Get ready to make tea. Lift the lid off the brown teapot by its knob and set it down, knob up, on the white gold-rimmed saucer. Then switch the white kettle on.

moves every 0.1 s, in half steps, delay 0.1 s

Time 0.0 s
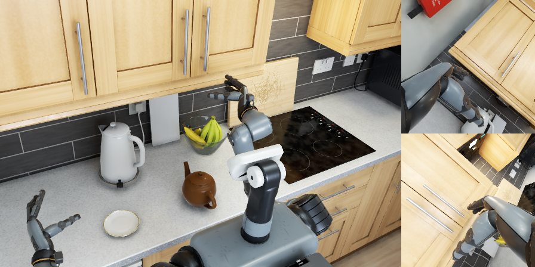C534 R526657551414498551551493586096t517487622i529606624m506607625r482607621e572748498 L412708455535493593587539470096t517513622i529394624m506393625r482393621e469745336

hold
R500518500501496491500t500506502i499494501m500494500r501494500
R501546503500490478500t500511502i499489501m500488500r501488500
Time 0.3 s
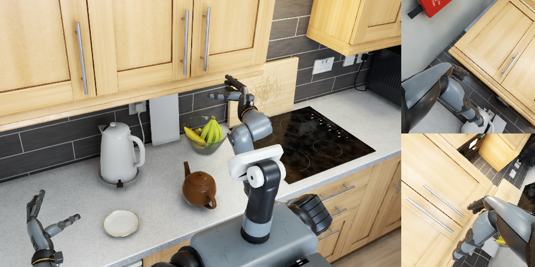C534 R526659551413501550550491586096t517488622i529604624m506606625r482605621e573749498 L412708455535493593587539470096t517513622i529394624m506393625r482393621e469745336

R504566505498484470500t500512501i499488501m500488500r501488500
R504572505499482468500t500512500i499488500m500488500r501489500
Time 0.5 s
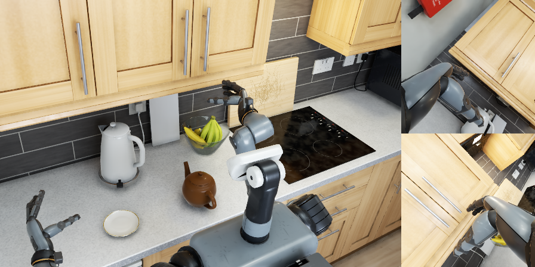C534 R526666551411511545543487589082t517498624i528595625m506596625r483596621e578752496 L412708455535493593587539470096t517513622i529394624m506393625r482393621e469745336

R501574506500482467500t500510500i499488500m500488500r501488500e558524480
R500574504498484466500t500511500i499489500m500488500r501488500e558518483
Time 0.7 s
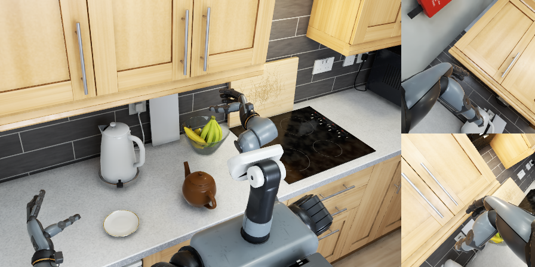C534 R526675552410521539535482592068t517504624i527587625m506589625r484589621e584755493 L412708455535493593587539470096t517513622i529394624m506393625r482393621e469745336

R500574504498484466500t500512500i499489500m500488500r501488500
R500574504498482466500t500511500i499490500m500489500r501490500
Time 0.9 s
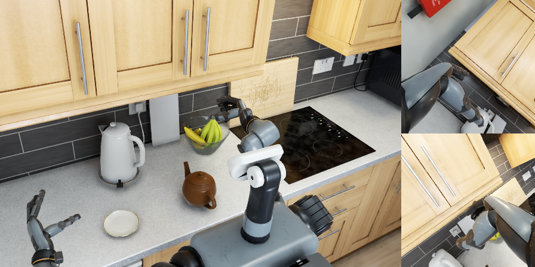C534 R526683552412533533527478594054t517511624i527581625m506582625r484581621e590756491 L412708455535493593587539470096t517513622i529394624m506393625r482393621e469744337

R500574504498482466500t500508500i500495500m500495500r500495500
R500574504498482466500t500502500i500497500m500496500r500497500
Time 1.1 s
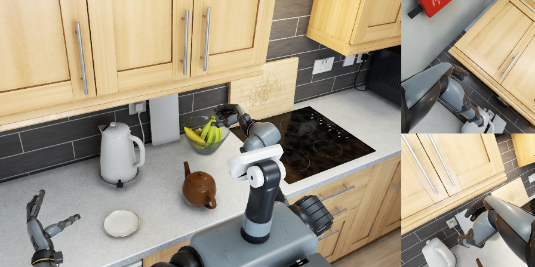C534 R526692552415544527518476595042t517517624i526575625m506576625r485576621e595757490 L412708455535493593587539470096t517513622i529394624m506393625r482393621e469744337

R498574506498482466500t500502500r500498500
R498574506498482466500i500497500
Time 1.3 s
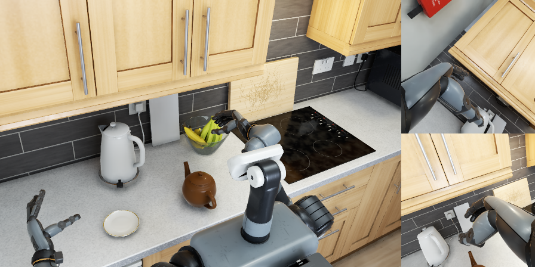C534 R526700552419555521508475596041t517517624i526575625m506575625r485575621e599758488 L412708455535493593587539470096t517513622i529394624m506393625r482393621e469744337

R497574505498484466500t500507499i500495499m500497499
R495574504500484467500t500501500i500500499m500501500
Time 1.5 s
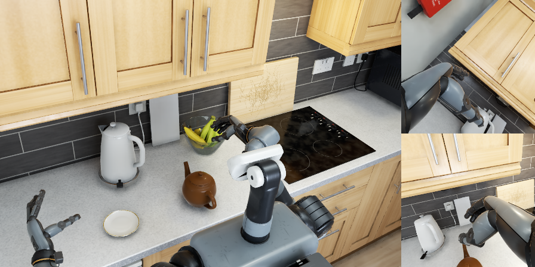C534 R526709553426565516498475597037t517520624i526572625m506574624r485574621e603757488 L412708455535493593587539470096t517513622i529394624m506393625r482393621e469744337

R495574504501482465500i500502500m500501500
R495574504498482466500
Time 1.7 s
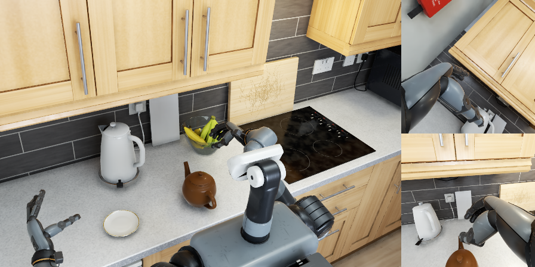C534 R525717553434574511489475596037t517520624i526573624m506574624r485574621e606757487 L412708455535493593587539470096t517513622i529394624m506393625r482393621e469745337

R491574504498484466500
R486574503498484466500
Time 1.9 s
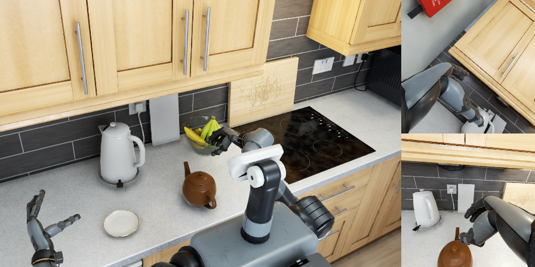C534 R525726553443582507480478595038t517519624i526574625m506574624r485574621e609755488 L412708455535493593587539470096t517513622i529394624m506393625r482393621e469745337

R483572504499484468500
R482568503499486476500e512490507
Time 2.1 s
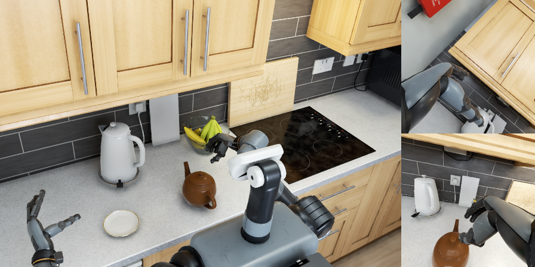C534 R523734553454589503471482594039t517519624i526574625m506574624r485574621e610754489 L412708455535493593587539470096t517513622i529394624m506393625r482393621e469745337

R487548501500492486500
R496520500
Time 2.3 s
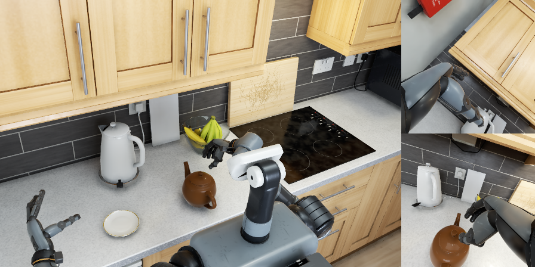C534 R522740553459591501467484593039t517519624i526574625m506574624r485574621e611753490 L412708455535493593587539470096t517513622i529394624m506393625r482393621e469745337

R501504498501500498500
hold
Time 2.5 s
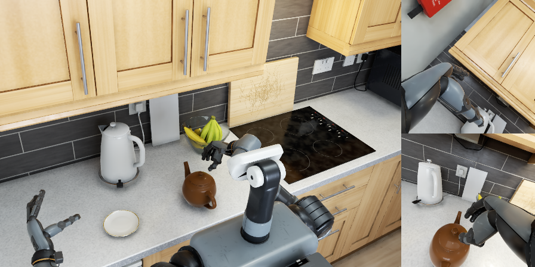C534 R522740553460592502467484593039t517519624i526574625m506574624r485574621e611753489 L412708455535493593587539470096t517513622i529394624m506393625r482393621e469745337

Rt500501500r500499500
R489514498t500503500i500499500r500498500
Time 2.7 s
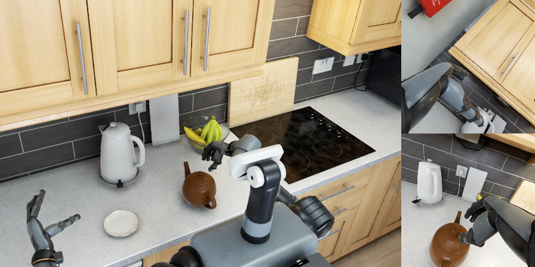C534 R522741553460592502466484593038t517520624i526574625m506574624r485574621e611753489 L412708455535493593587539470096t517513622i529394624m506393625r482393621e469745336

R475538494t500508499i500496500m500498500r500498500
R472552492t500503499i500499500m500499500
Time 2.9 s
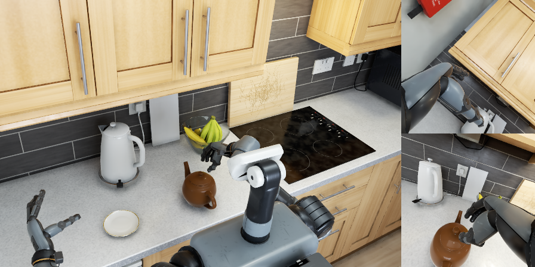C534 R520744552460592502467484593035t517523624i526573625m506574624r485573621e610754488 L412708455535493593587539470096t517513622i529394624m506393625r482393621e469745337

R474550493t500507499i500496500m500497500
R483534496t500497500i500499500m500498500
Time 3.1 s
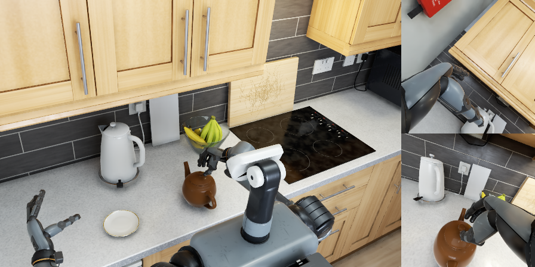C534 R517750552460592502467484593031t517525623i526572625m506573624r485572621e610756486 L412708455535493593587539470096t517513622i529394624m506393625r482393621e469745337

R493514500m500499500
Ri500501500
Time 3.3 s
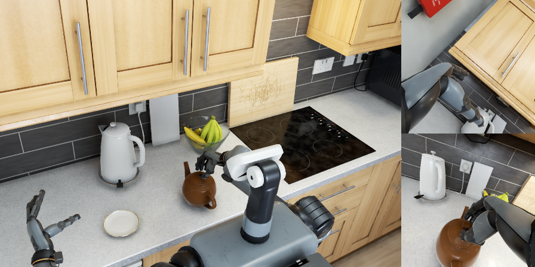C534 R516752552460592502467484593031t517524623i526571625m506572624r485572621e609757486 L412708455535493593587539470096t517513622i529394624m506393625r482393621e469745336

hold
Ri500499500r500499500
R498500499t500504500i500495500m500495500r500495500
R494502501r500495500
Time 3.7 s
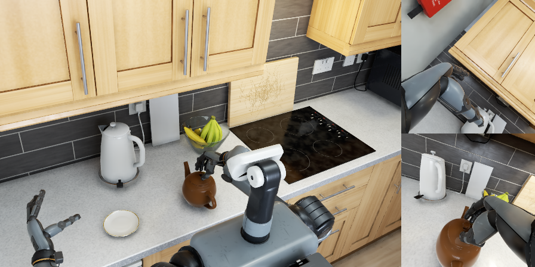C534 R516752552460592502467484593033t517522623i526571625m506572624r485572621e609757486 L412708455535493593587539470096t517513622i529394624m506393625r482393621e469745336

R494504501i500495500m500495500r500495500
Rt500503500i500495500m500495500r500495500
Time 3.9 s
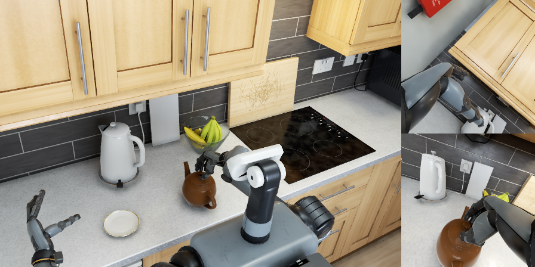C534 R515752552460591502467484593025t517525623i525567625m506567624r486568621e609757486 L412708455535493593587539470096t517513622i529394624m506393625r482393621e469745336

Rt500503500i500495500m500495500r500495500
R500500500t500503500i500495500m500495500r500494500
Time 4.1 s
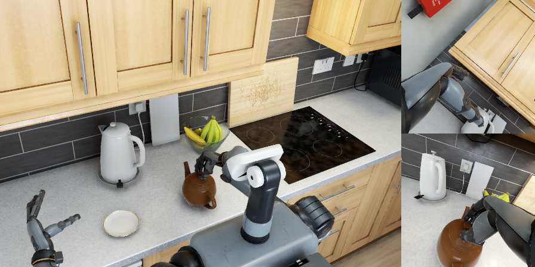C534 R515752552460592502467484593021t517527623i525564625m506565625r486565621e609757486 L412708455535493593587539470096t517513622i529394624m506393625r482393621e469745337

Rt500503500i499495500m500495500r500494500
Rt500503500i499494500m500495500r501494500
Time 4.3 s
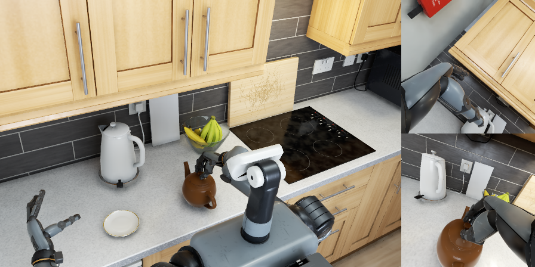C534 R515752552460592502467484593017t517528623i525561625m506562625r486561621e609757486 L412708455535493593587539470096t517513622i529394624m506393625r482393621e469745337

Rt500499500i499494500m500495500r501494500
Rt500503499i500498499m500500499
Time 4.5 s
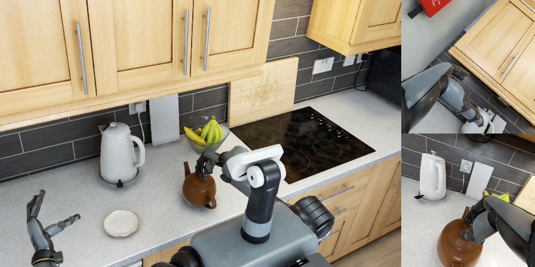C534 R515752552460591502467483593014t517529624i525559625m506560625r486558621e609757486 L412708455535493593587539470096t517513622i529394624m506393625r482393621e469745337

Rt500508498i500497498m500500499
Rt501512497i500496497m500499498
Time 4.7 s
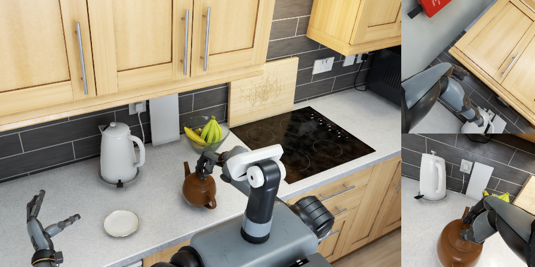C534 R515752552460592502467484593014t517528623i524558625m506559625r487555621e609757486 L412708455535493593587539470096t517513622i529394624m506393625r482393621e469745337

Rt501510498m500498499
Rt501506499i500496499r500499500
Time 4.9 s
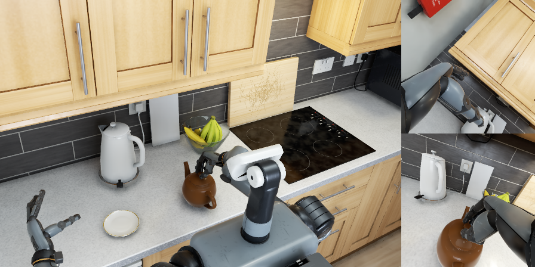C534 R515752552460592502467484593013t517530623i525559624m506560624r487554621e609757486 L412708455535493593587539470096t517513622i529394624m506393625r482393621e469745337

hold
Rm500497499
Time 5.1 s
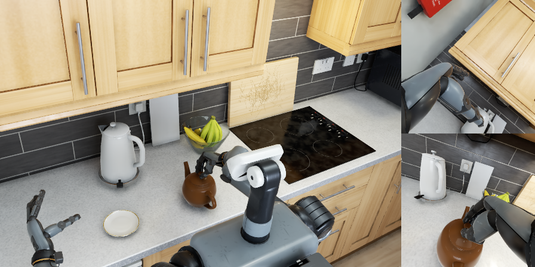C534 R515752552460592502467484593013t517530623i525559625m506560624r487554621e609757486 L412708455535493593587539470096t517513622i529394624m506393625r482393621e469745337

hold
R500486500
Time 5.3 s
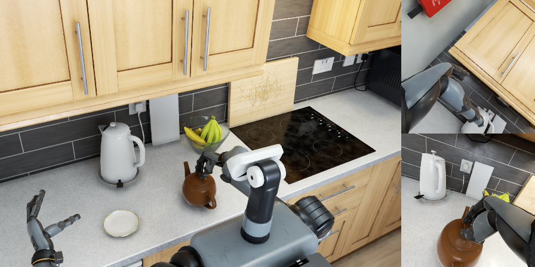C534 R515752552460592502467484593013t517530623i525559625m506560624r487554621e609757486 L412708455535493593587539470096t517513622i529394624m506393625r482393621e469745337

R498468499
R484454492500496500500
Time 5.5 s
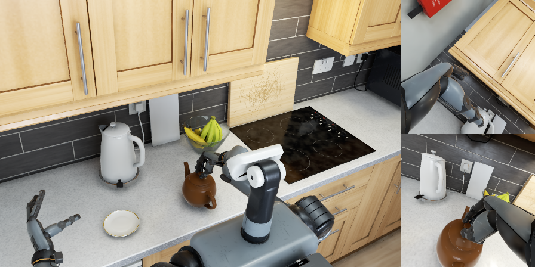C534 R515750552460592502467484593013t517530623i525559625m506560624r487553621e608756487 L412708455535493593587539470096t517513622i529394624m506393625r482393621e469745337

R461446480500492500500
R436458467500488500500t501508498i500495498
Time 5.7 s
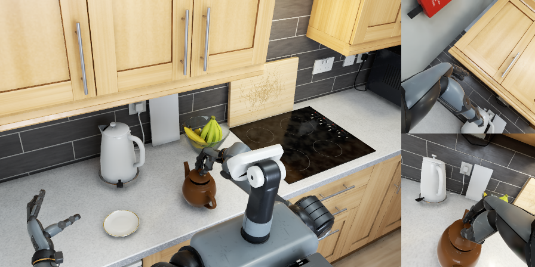C534 R512745551460592501465484592013t517530623i525559625m506560624r487553621e605755491 L412708455535493593587539470096t517513622i529394624m506393625r482393621e469745337

R416482456500484500500t501509498m500497499
R405500452500484500500i500495498
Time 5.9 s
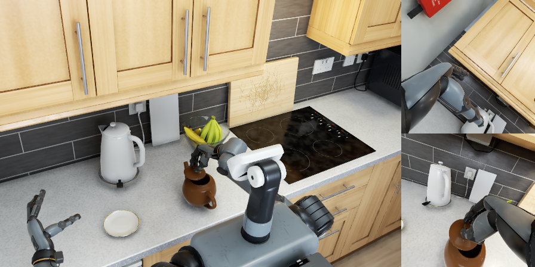C534 R505741547460592499460484590013t517530623i524558624m506560624r487553621e599754494 L412708455535493593587539470096t517513622i529394624m506393625r482393621e469745337

R404504453500482500500t501510497i500494498m500496499r500499500
R405504452500482500500
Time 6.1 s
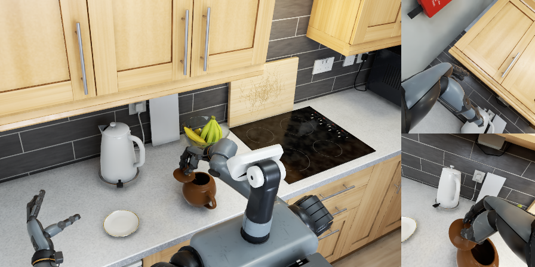C534 R494742541460592496455484588012t517530623i524558624m506560624r487553621e592753495 L412708455535493593587539470096t517513622i529394624m506393625r482393621e469745336

R405504452500482500500e444488514
R405506452499482502500
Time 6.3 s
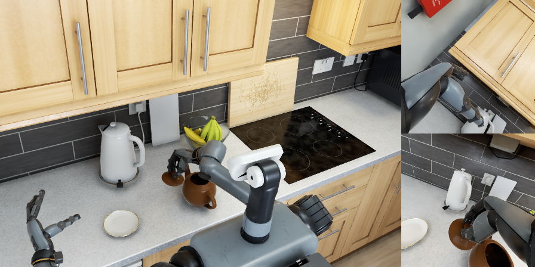C534 R484742536461592493449484584012t517531623i524558624m506560625r487553621e586752497 L412708455535493593587539470096t517513622i529394624m506393625r482393621e469744337

R407508453499482502500
R409518454502482501500
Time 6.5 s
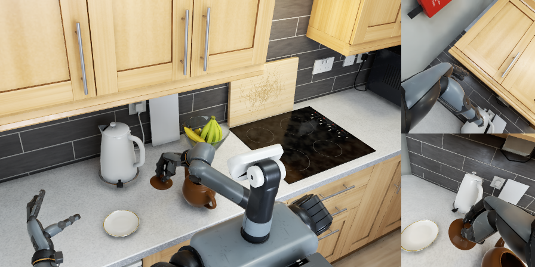C534 R473743530461592490443484581012t517531623i524558624m506560625r487553621e579751497 L412708455535493593587539470096t517513622i529394624m506393625r482393621e469744337

R410530455502482501500
R415546458500482500500
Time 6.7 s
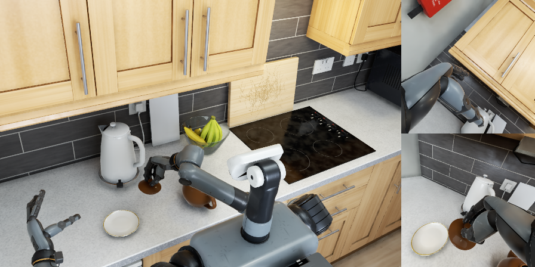C534 R463746525462592488438484576012t517531623i524558624m506560625r487553621e573750497 L412708455535493593587539470096t517513622i529394624m506393625r482393621e469744337

R422560462499482502500
R435572468501484503500
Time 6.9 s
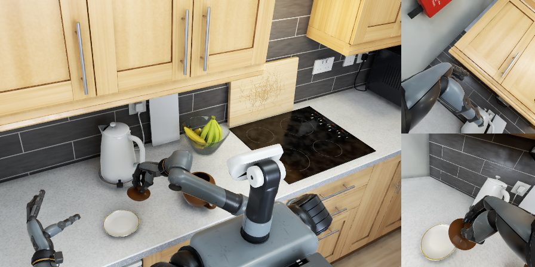C534 R454751521463592485432484572012t517531623i524558624m506560625r487553621e568750495 L412708455535493593587539470096t517513622i529394624m506393625r482393621e469744337

R448582474501484503500
R462578481500488500500e494500498
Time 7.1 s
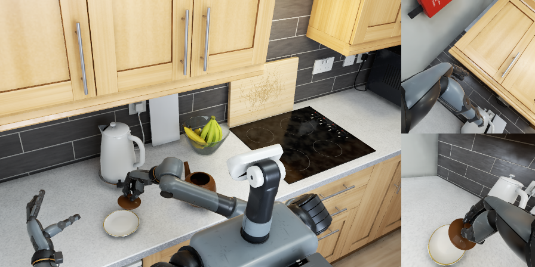C534 R447759517464592483428484568012t517531623i524558624m506560625r487553621e566751493 L412708455535493593587539470096t517513622i529394624m506393625r482393621e469744337

R477566488500494500500e501492510
R488544497e503496507
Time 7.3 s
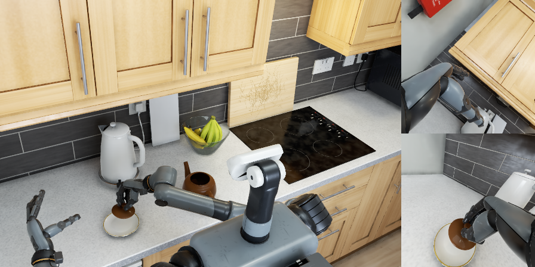C534 R443767515465592482425484565012t517531623i524558624m506560625r487553621e565749494 L412708455535493593587539470096t517513622i529394624m506393625r482393621e469745336

R497520501499498502500
hold
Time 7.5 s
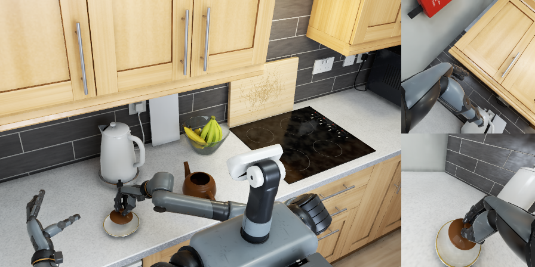C534 R442771514465592482425484564012t517531623i524558624m506560625r487553621e565749495 L412708455535493593587539470096t517513622i529394624m506393625r482393621e469745337

hold
R501502498
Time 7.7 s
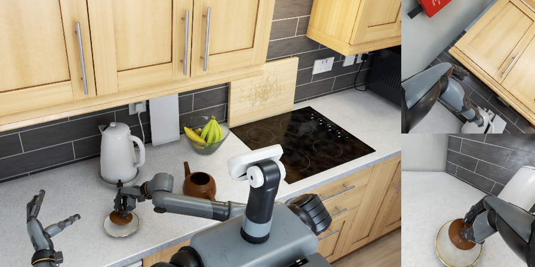C534 R443771514465592481425484564012t517531623i524558624m506560625r487553621e566749495 L412708455535493593587539470096t517513622i529394624m506393625r482393621e469745336

R500514496
R500526493
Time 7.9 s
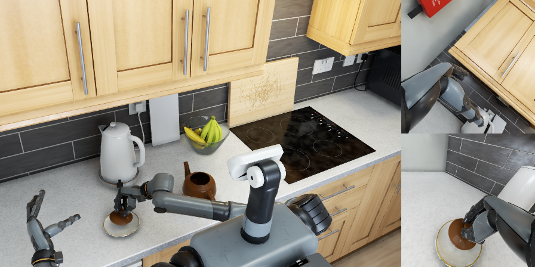C534 R443772514464592481425484564012t517531623i524558624m506560625r487553621e566750494 L412708455535493593587539470096t517513622i529394624m506393625r482393621e469745336

R502528494
R502524497t500507498i500496499
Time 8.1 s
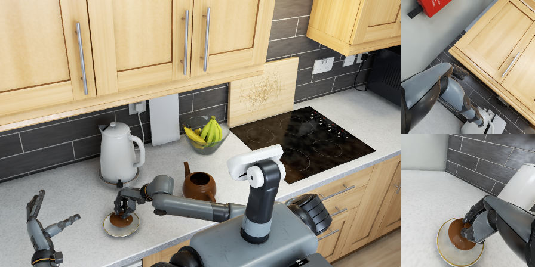C534 R443775513465592481425484564012t517531623i524558624m506560625r487553621e566751493 L412708455535493593587539470096t517513622i529394624m506393625r482393621e469745336

R501516498t500502500i500499500m500499500
Rt500499500i500501500m500501500r500501500
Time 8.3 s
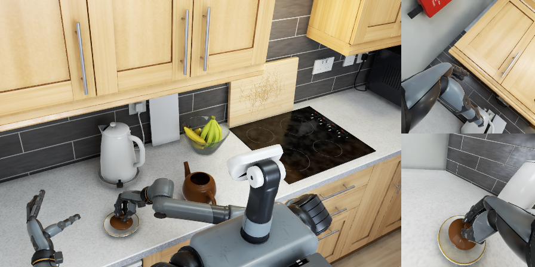C534 R443777513465592481425484564012t517530623i525558625m506560625r487553621e566752492 L412708455535493593587539470096t517513622i529394624m506393625r482393621e469745336

Rt500499500m500502500r500502500
Rt500498500i500501500m500502500r500503500
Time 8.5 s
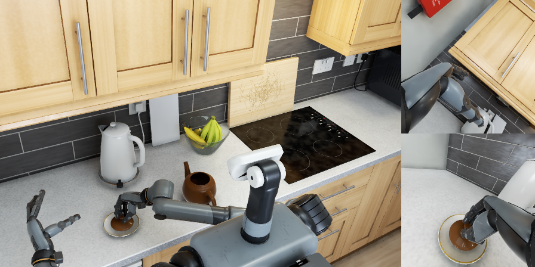C534 R443778513464592481425484564015t517529623i525559625m506561625r487553621e566752492 L412708455535493593587539470096t517513622i529394624m506393625r482393621e469745336

Rt500498500i500502500m500503500r500503500
Rt500495500i501508500m500507500r499507500
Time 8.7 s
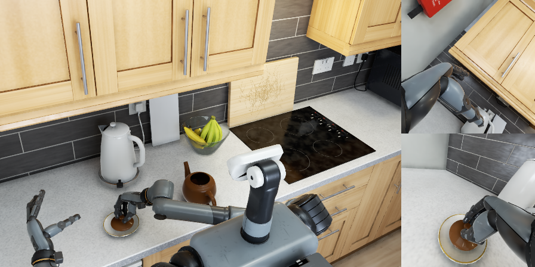C534 R443778513465592481425484564017t517528623i525560625m506562625r487555621e566752492 L412708455535493593587539470096t517513622i529394624m506393625r482393621e469745336

Rt500493500i501511500m500509500r499513500
Rt500496500r499510500
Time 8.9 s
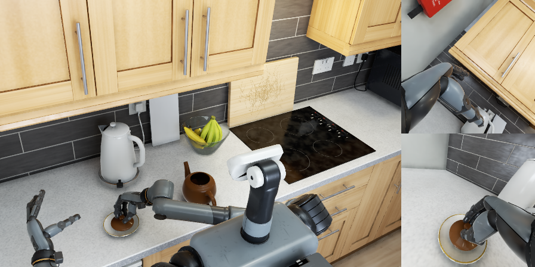C534 R443778513464592481425484564024t517526623i525564625m506566625r486559621e566752492 L412708455535493593587539470096t517513622i529394624m506393625r482393621e469745336

Rm500503500r499509500
Rr499506500
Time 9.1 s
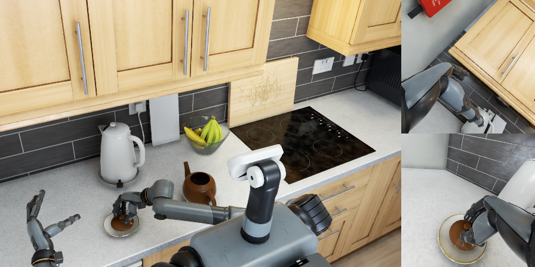C534 R443778513464592481425484564032t517523623i526571625m506571625r486567621e566752492 L412708455535493593587539470096t517513622i529394624m506393625r482393621e469745337

hold
hold
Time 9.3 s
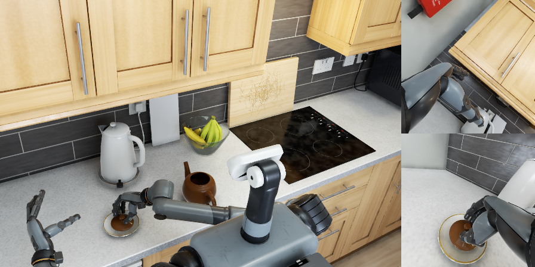C534 R443778513464592481425484564032t517523623i526571625m506571625r485571621e566752492 L412708455535493593587539470096t517513622i529394624m506393625r482393621e469745337

hold
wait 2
R500474500t500497500i500503500m500503500r500503500
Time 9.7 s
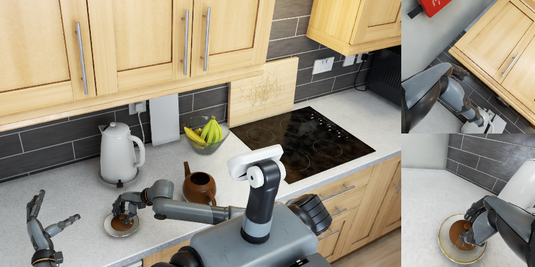C534 R443778513464592481425484564032t517523623i526571625m506571625r485572621e566752492 L412708455535493593587539470096t517513622i529394624m506393625r482393621e469745337

R503448507502502501500
R517446530505504503500
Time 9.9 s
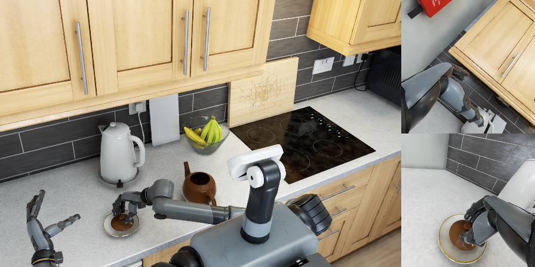C534 R443774513464591481425484564035t517521623i526573625m506573625r485573621e566751494 L412708455535493593587539470096t517513622i529394624m506393625r482393621e469745336

R533462556511506505500
R545488578513508506500
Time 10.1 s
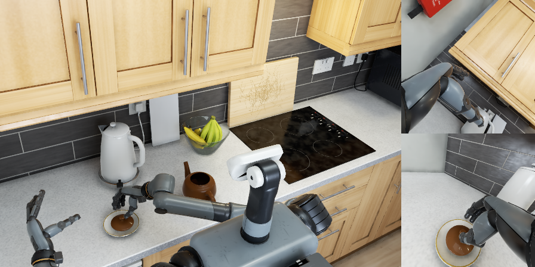C534 R445769518463591485426481565038t517520623i526574625m506574625r485574621e569750496 L412708455535493593587539470096t517513622i529394624m506393625r482393621e469745336

R550510589513510506500
R552520590515510507500
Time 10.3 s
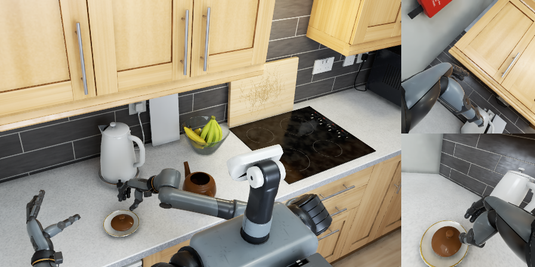C534 R450768527460591490429476566038t517520623i526574625m506574625r485575621e574750497 L412708455535493593587539470096t517513622i529394624m506393625r482393621e469745336

R550520586516508505500e543500511
R543518577514508504500e534496510
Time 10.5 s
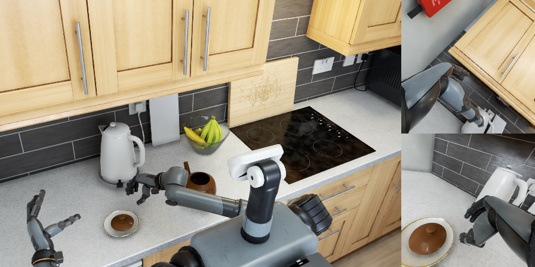C534 R455771537458591497432471567038t517520623i526574625m506574625r485575621e578751498 L412708455535493593587539470096t517513622i529394624m506393625r482393621e469745336

R536514563510506504500e524498503
R521508534505504503500e513502499
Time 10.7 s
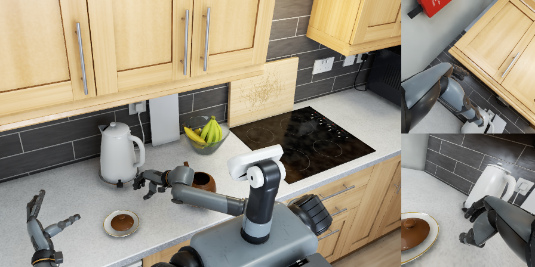C534 R460772545457590502434467568038t517520623i526574625m506574625r485575621e581750498 L412708455535493593587539470096t517513622i529394624m506393625r482393621e469744337

R507504511
hold
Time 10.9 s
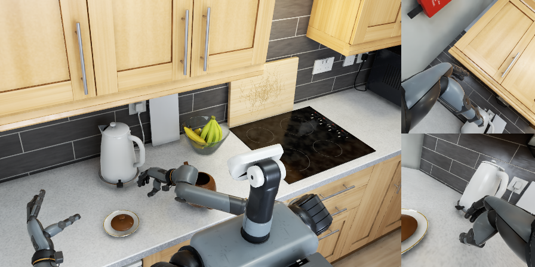C534 R461773548456590504436465568038t517520623i526574625m506574625r485575621e582750498 L412708455535493593587539470096t517513622i529394624m506393625r482393621e469745337

hold
hold
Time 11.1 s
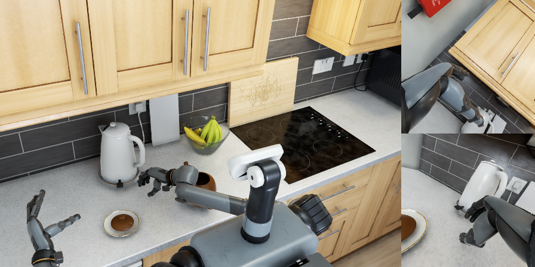C534 R461773548456590504436465568038t517520623i526574625m506574625r485575621e582751498 L412708455535493593587539470096t517513622i529394624m506393625r482393621e469745337

hold
Rt505501501i500504500m500501500
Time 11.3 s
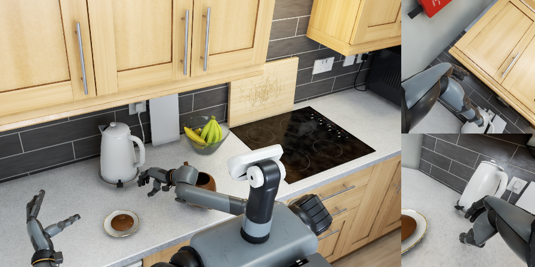C534 R461773548456590504436465568038t517520623i526574625m506574625r485575621e582751498 L412708455535493593587539470096t517513622i529394624m506393625r482393621e469745337

Rt528514499i502522499m500512502r500505501
Rt548536487i504544491m500534502r498524501
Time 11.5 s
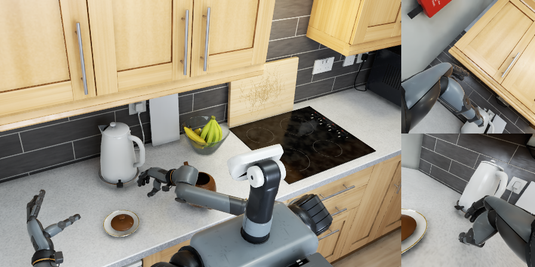C534 R461773548456590504436465568041t526522624i527581625m506577626r485576622e582751498 L412708455535493593587539470096t517513622i529394624m506393625r482393621e469745336

Rt547555469i506552481m500563487r496544494
Rt521563457i505543475m500561477r495556480
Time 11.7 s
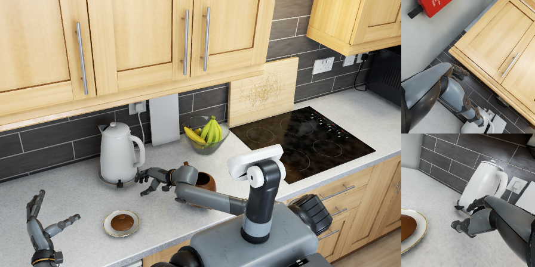C534 R461773548456590504436465568046t566551612i530617617m506611627r483599622e581751498 L412708455535493593587539470096t517513622i529394624m506393625r482393621e469745336

Rt494550463m500537480r496543477
Ri501511490
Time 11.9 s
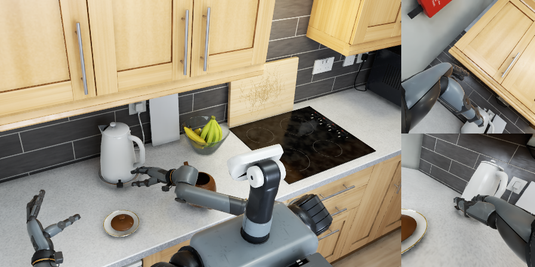C534 R461773548456590504436465568035t572590582i533638602m506646608r479635606e581751498 L412708455535493593587539470096t517513622i529394624m506393625r482393621e469745336

Rt493507496i500502498m500501499r499508492
Rt494498506i499494506m500479513r501493506
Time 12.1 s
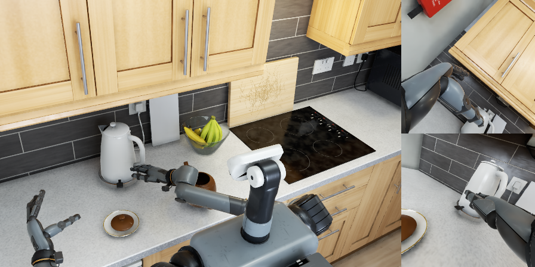C534 R461773548456590504436465568028t563600576i533641599m506648607r478642600e581751498 L412708455535493593587539470096t517513622i529394624m506393625r482393621e469745336

Rt491490513i498486513m500425515r505447521
Rt483484515i497474519m500398477r509404498
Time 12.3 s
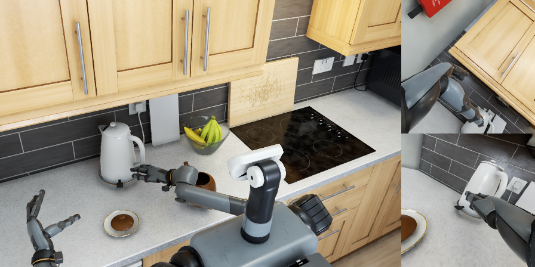C534 R461773548456590504436465568014t559596583i532634605m506618623r480625612e582751498 L412708455535493593587539470096t517513622i529394624m506393625r482393621e469745336

Rt477482512i498479514m500422443r507411456
Rt482488506r503451443
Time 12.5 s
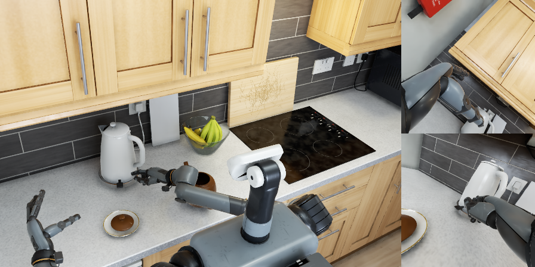C534 R461773548456590504436465568000t546584592i530617618m506544591r487547599e582751498 L412708455535493593587539470096t517513622i529394624m506393625r482393621e469745336

Rt492494502i499493503
Rt497497502m500500493
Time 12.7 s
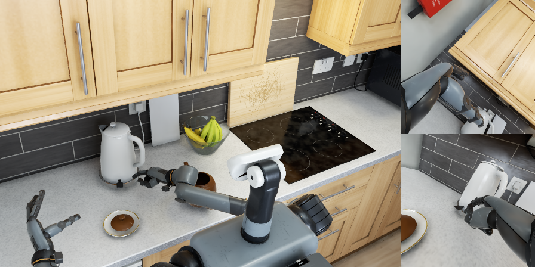C534 R461773548456590504436465568000t537579594i530613619m506540567r487537565e582751498 L412708455535493593587539470096t517513622i529394624m506393625r482393621e469745336

Rr500501494
R486502503t498499501
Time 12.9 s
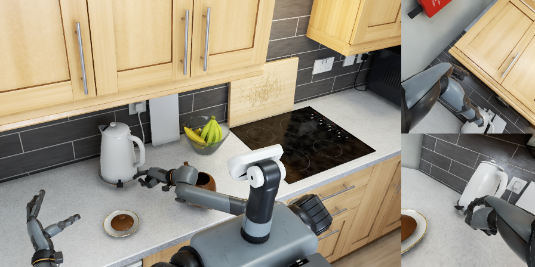C534 R461773548456590504436465568000t536578595i530610620m506540565r487537562e582751498 L412708455535493593587539470096t517513622i529394624m506393625r482393621e469745336

R460506503t499500499
R438512504
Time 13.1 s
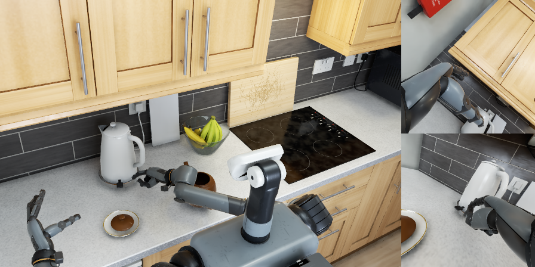C534 R458774548456590504436465568000t535577595i530610620m506540565r487537560e578750498 L412708455535493593587539470096t517513622i529394624m506393625r482393621e469745337

R430520505t500500499
R442530506
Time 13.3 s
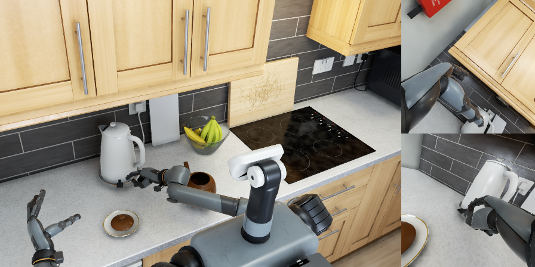C534 R450776549456590504436465568000t535578595i530610620m506540565r487537559e570748497 L412708455535493593587539470096t517513622i529394624m506393625r482393621e469745337

R469534504
R491532504
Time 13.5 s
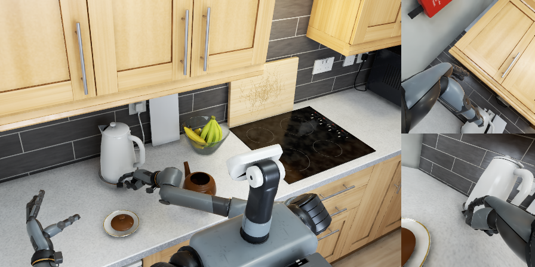C534 R446780549456590504435465568000t535578594i530610620m506540565r487537559e565748496 L412708455535493593587538470096t517513622i529394624m506393625r482393621e469745336

R499526502
R502520501
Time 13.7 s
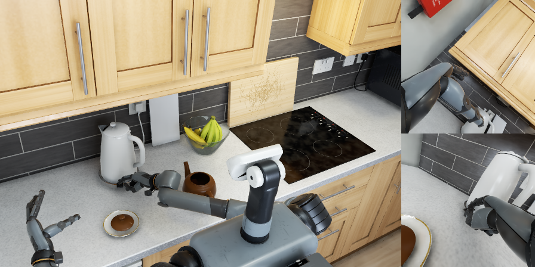C534 R446783550456590504436465568000t535578594i530610620m506540565r487537559e564748495 L412708455535493593587539470096t517513622i529394624m506393625r482393621e469745336

R500518500
R500514500
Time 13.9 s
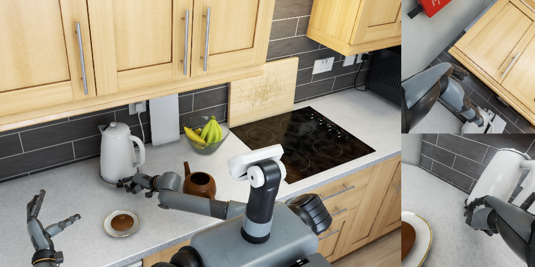C534 R446784550456589504436465568000t535578594i530611620m506540565r487537559e564749495 L412708455535493593587539470096t517513622i529394624m506393625r482393621e469745337

hold
hold
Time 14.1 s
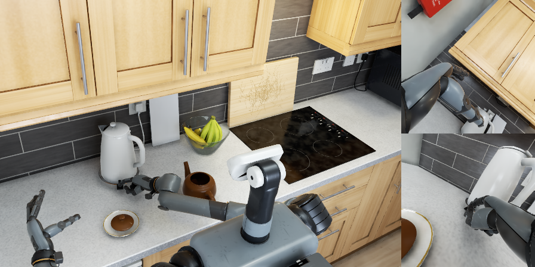C534 R446786550456590504436465568000t535578594i530610620m506540565r487537559e564749494 L412708455535493593587539470096t517513622i529394624m506393625r482393621e469745337

R500500500
hold
R504484498
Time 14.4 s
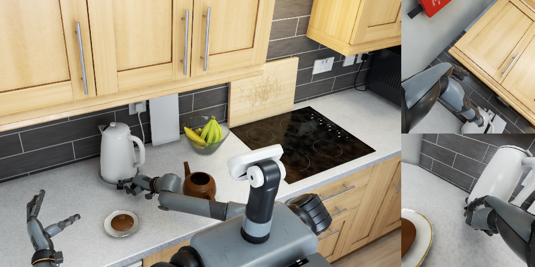C534 R446786550456590504436465568000t535578594i530610620m506540565r487537559e564749494 L412708455535493593587539470096t517513622i529394624m506393625r482393621e469745337

R509456494
R521436485
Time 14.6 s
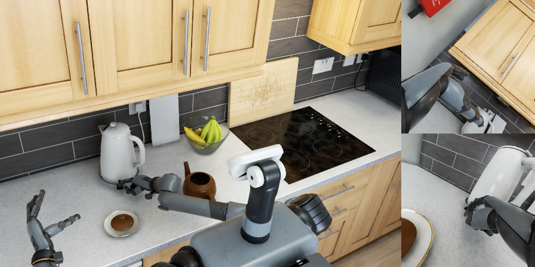C534 R446783550456590504436465568000t535577594i530610621m506540565r487537559e566749495 L412708455535493593587539470096t517513622i529394624m506393625r482393621e469745337

R536428473e548500518
R546428465
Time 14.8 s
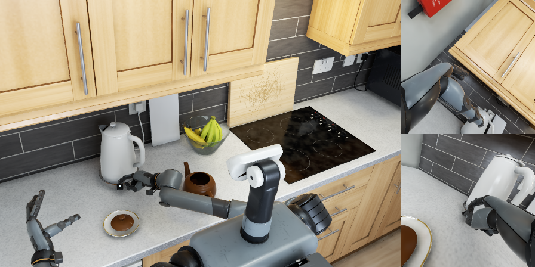C534 R449776547456589504436465568000t535577594i530610621m506540565r487537559e571749497 L412708455535493593587539470096t517513622i529394624m506393625r482393621e469744336

R551430461
R553432460
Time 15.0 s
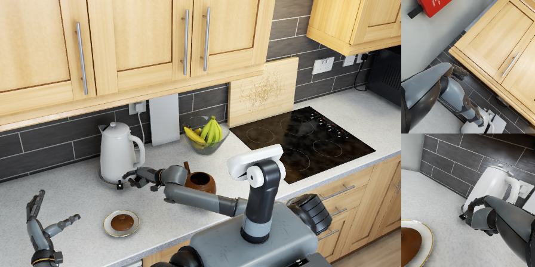C534 R454768544455589505436465568000t535577594i530610621m506540565r487537559e577750498 L412708455535493593587539470096t517513622i529394624m506393625r482393621e469744337

R553434460
R548438462
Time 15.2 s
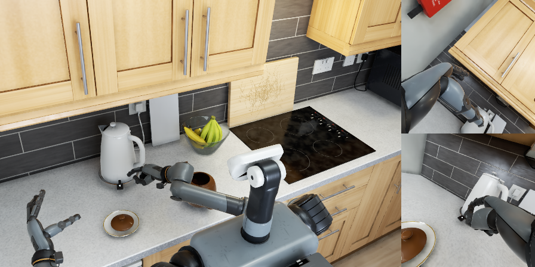C534 R460760539455589505436464568000t535577594i530610621m506540565r487537559e582750498 L412708455535493593587539470096t517513622i529394624m506393625r482393621e469744337

R542448467
R530464479
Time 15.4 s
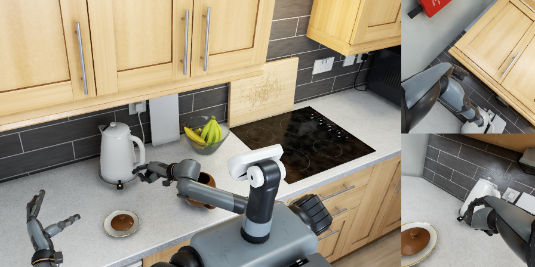C534 R465754535455589505436464568000t535577594i530610621m506540565r487537559e586750498 L412708455535493593587539470096t517513622i529394624m506393625r482393621e469744337

R513486491
R501496498
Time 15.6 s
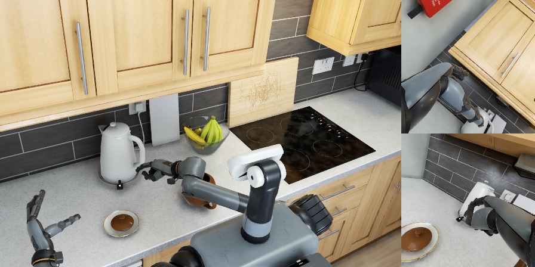C534 R468751534455589505436465568000t535577594i530610621m506540565r487537559e587750498 L412708455535493593587539470096t517513622i529394624m506393625r482393621e469744337

hold
hold
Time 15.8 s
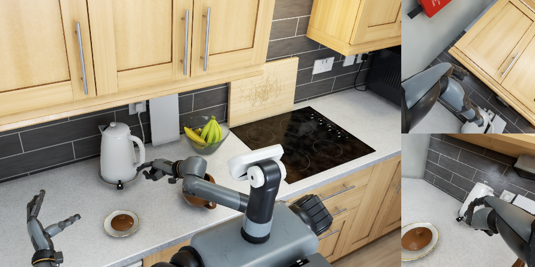C534 R468751534456590504436465568000t535577594i530610621m506540565r487537559e587750498 L412708455535493593587539470096t517513622i529394624m506393625r482393621e469744337

Rt500498502
Rt499484515i500499501m500498511r500498505
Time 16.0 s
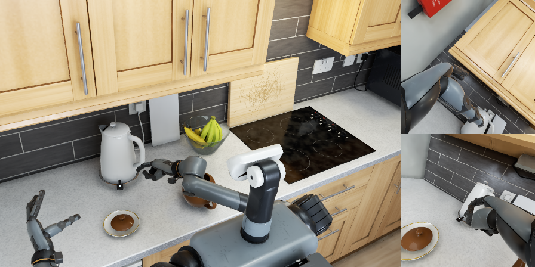C534 R468751533456590504436465568000t535577595i530610621m506540565r487537559e587750498 L412708455535493593587539470096t517513622i529394624m506393625r482393621e469744337

Rt493453530i500497502m500511540r501499527
Rt486428527i500496503m500542556r499521554
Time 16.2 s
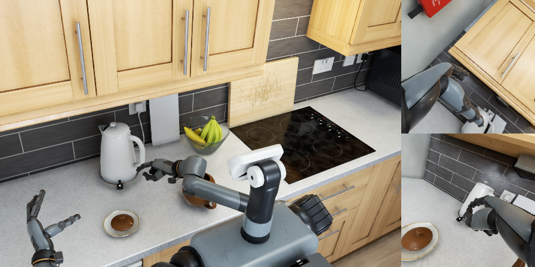C534 R468751533456590504436465568000t534561611i529609621m506538581r487534568e587750498 L412708455535493593587539470096t517513622i529394624m506393625r482393621e469744337

Rt485429512m500565544r496557555
Rt488453499m500555519r495563533
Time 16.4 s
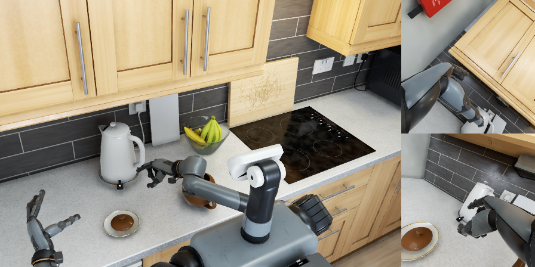C534 R468751534456590504436465568064t523511627i529607623m506576623r486556614e587750499 L412708455535493593587539470096t517513622i529394624m506393625r482393621e469744337

Rt494477495
Rt497491497m500511499r498517499
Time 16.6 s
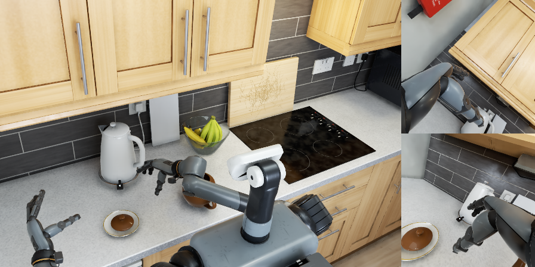C534 R468751534456590504436465568096t518491623i529606623m506603625r483595623e587750499 L412708455535493593587539470096t517513622i529394624m506393625r482393621e469744337

Rr499512498
hold
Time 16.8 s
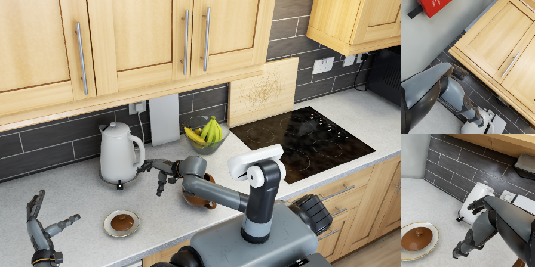C534 R468751534456590504436465568096t517488622i529606623m506606625r483601622e587750499 L412708455535493593587539470096t517513622i529394624m506393625r482393621e469744337

hold
hold
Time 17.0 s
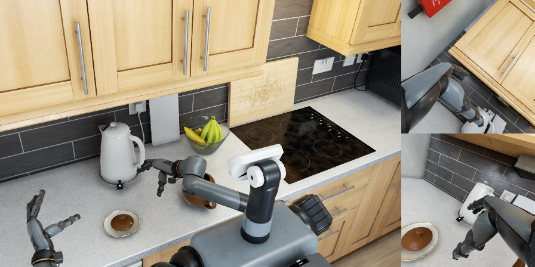C534 R468751534456590504436465568096t517487622i529606623m506607625r482607621e587750499 L412708455535493593587539470096t517513622i529394624m506393625r482393621e469744337

hold
hold
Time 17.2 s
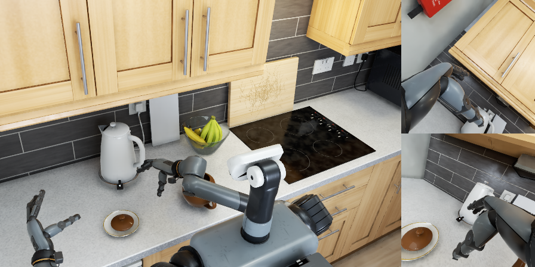C534 R468751534456590504436465568096t517487622i529606623m506607625r482607621e587750499 L412708455535493593587539470096t517513622i529394624m506393625r482393621e469744337

hold
hold
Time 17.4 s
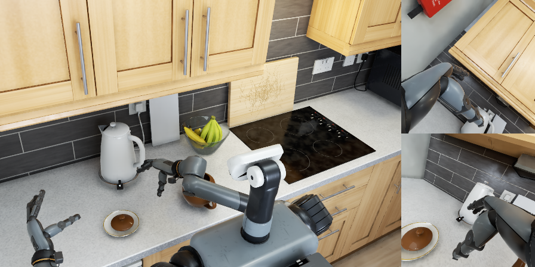C534 R468751534456590504436465568096t517487622i529606623m506607625r482607621e587750498 L412708455535493593587539470096t517513622i529394624m506393625r482393621e469744337

hold
hold
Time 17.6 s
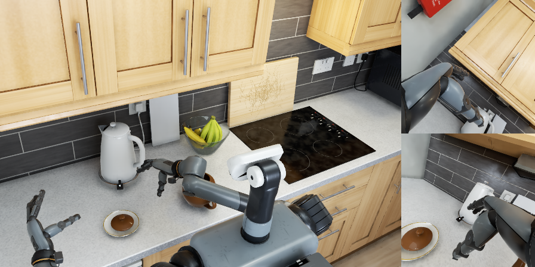C534 R468751534456590504436465568096t517487622i529606623m506607625r482607621e587750498 L412708455535493593587539470096t517513622i529394624m506393625r482393621e469744337

done
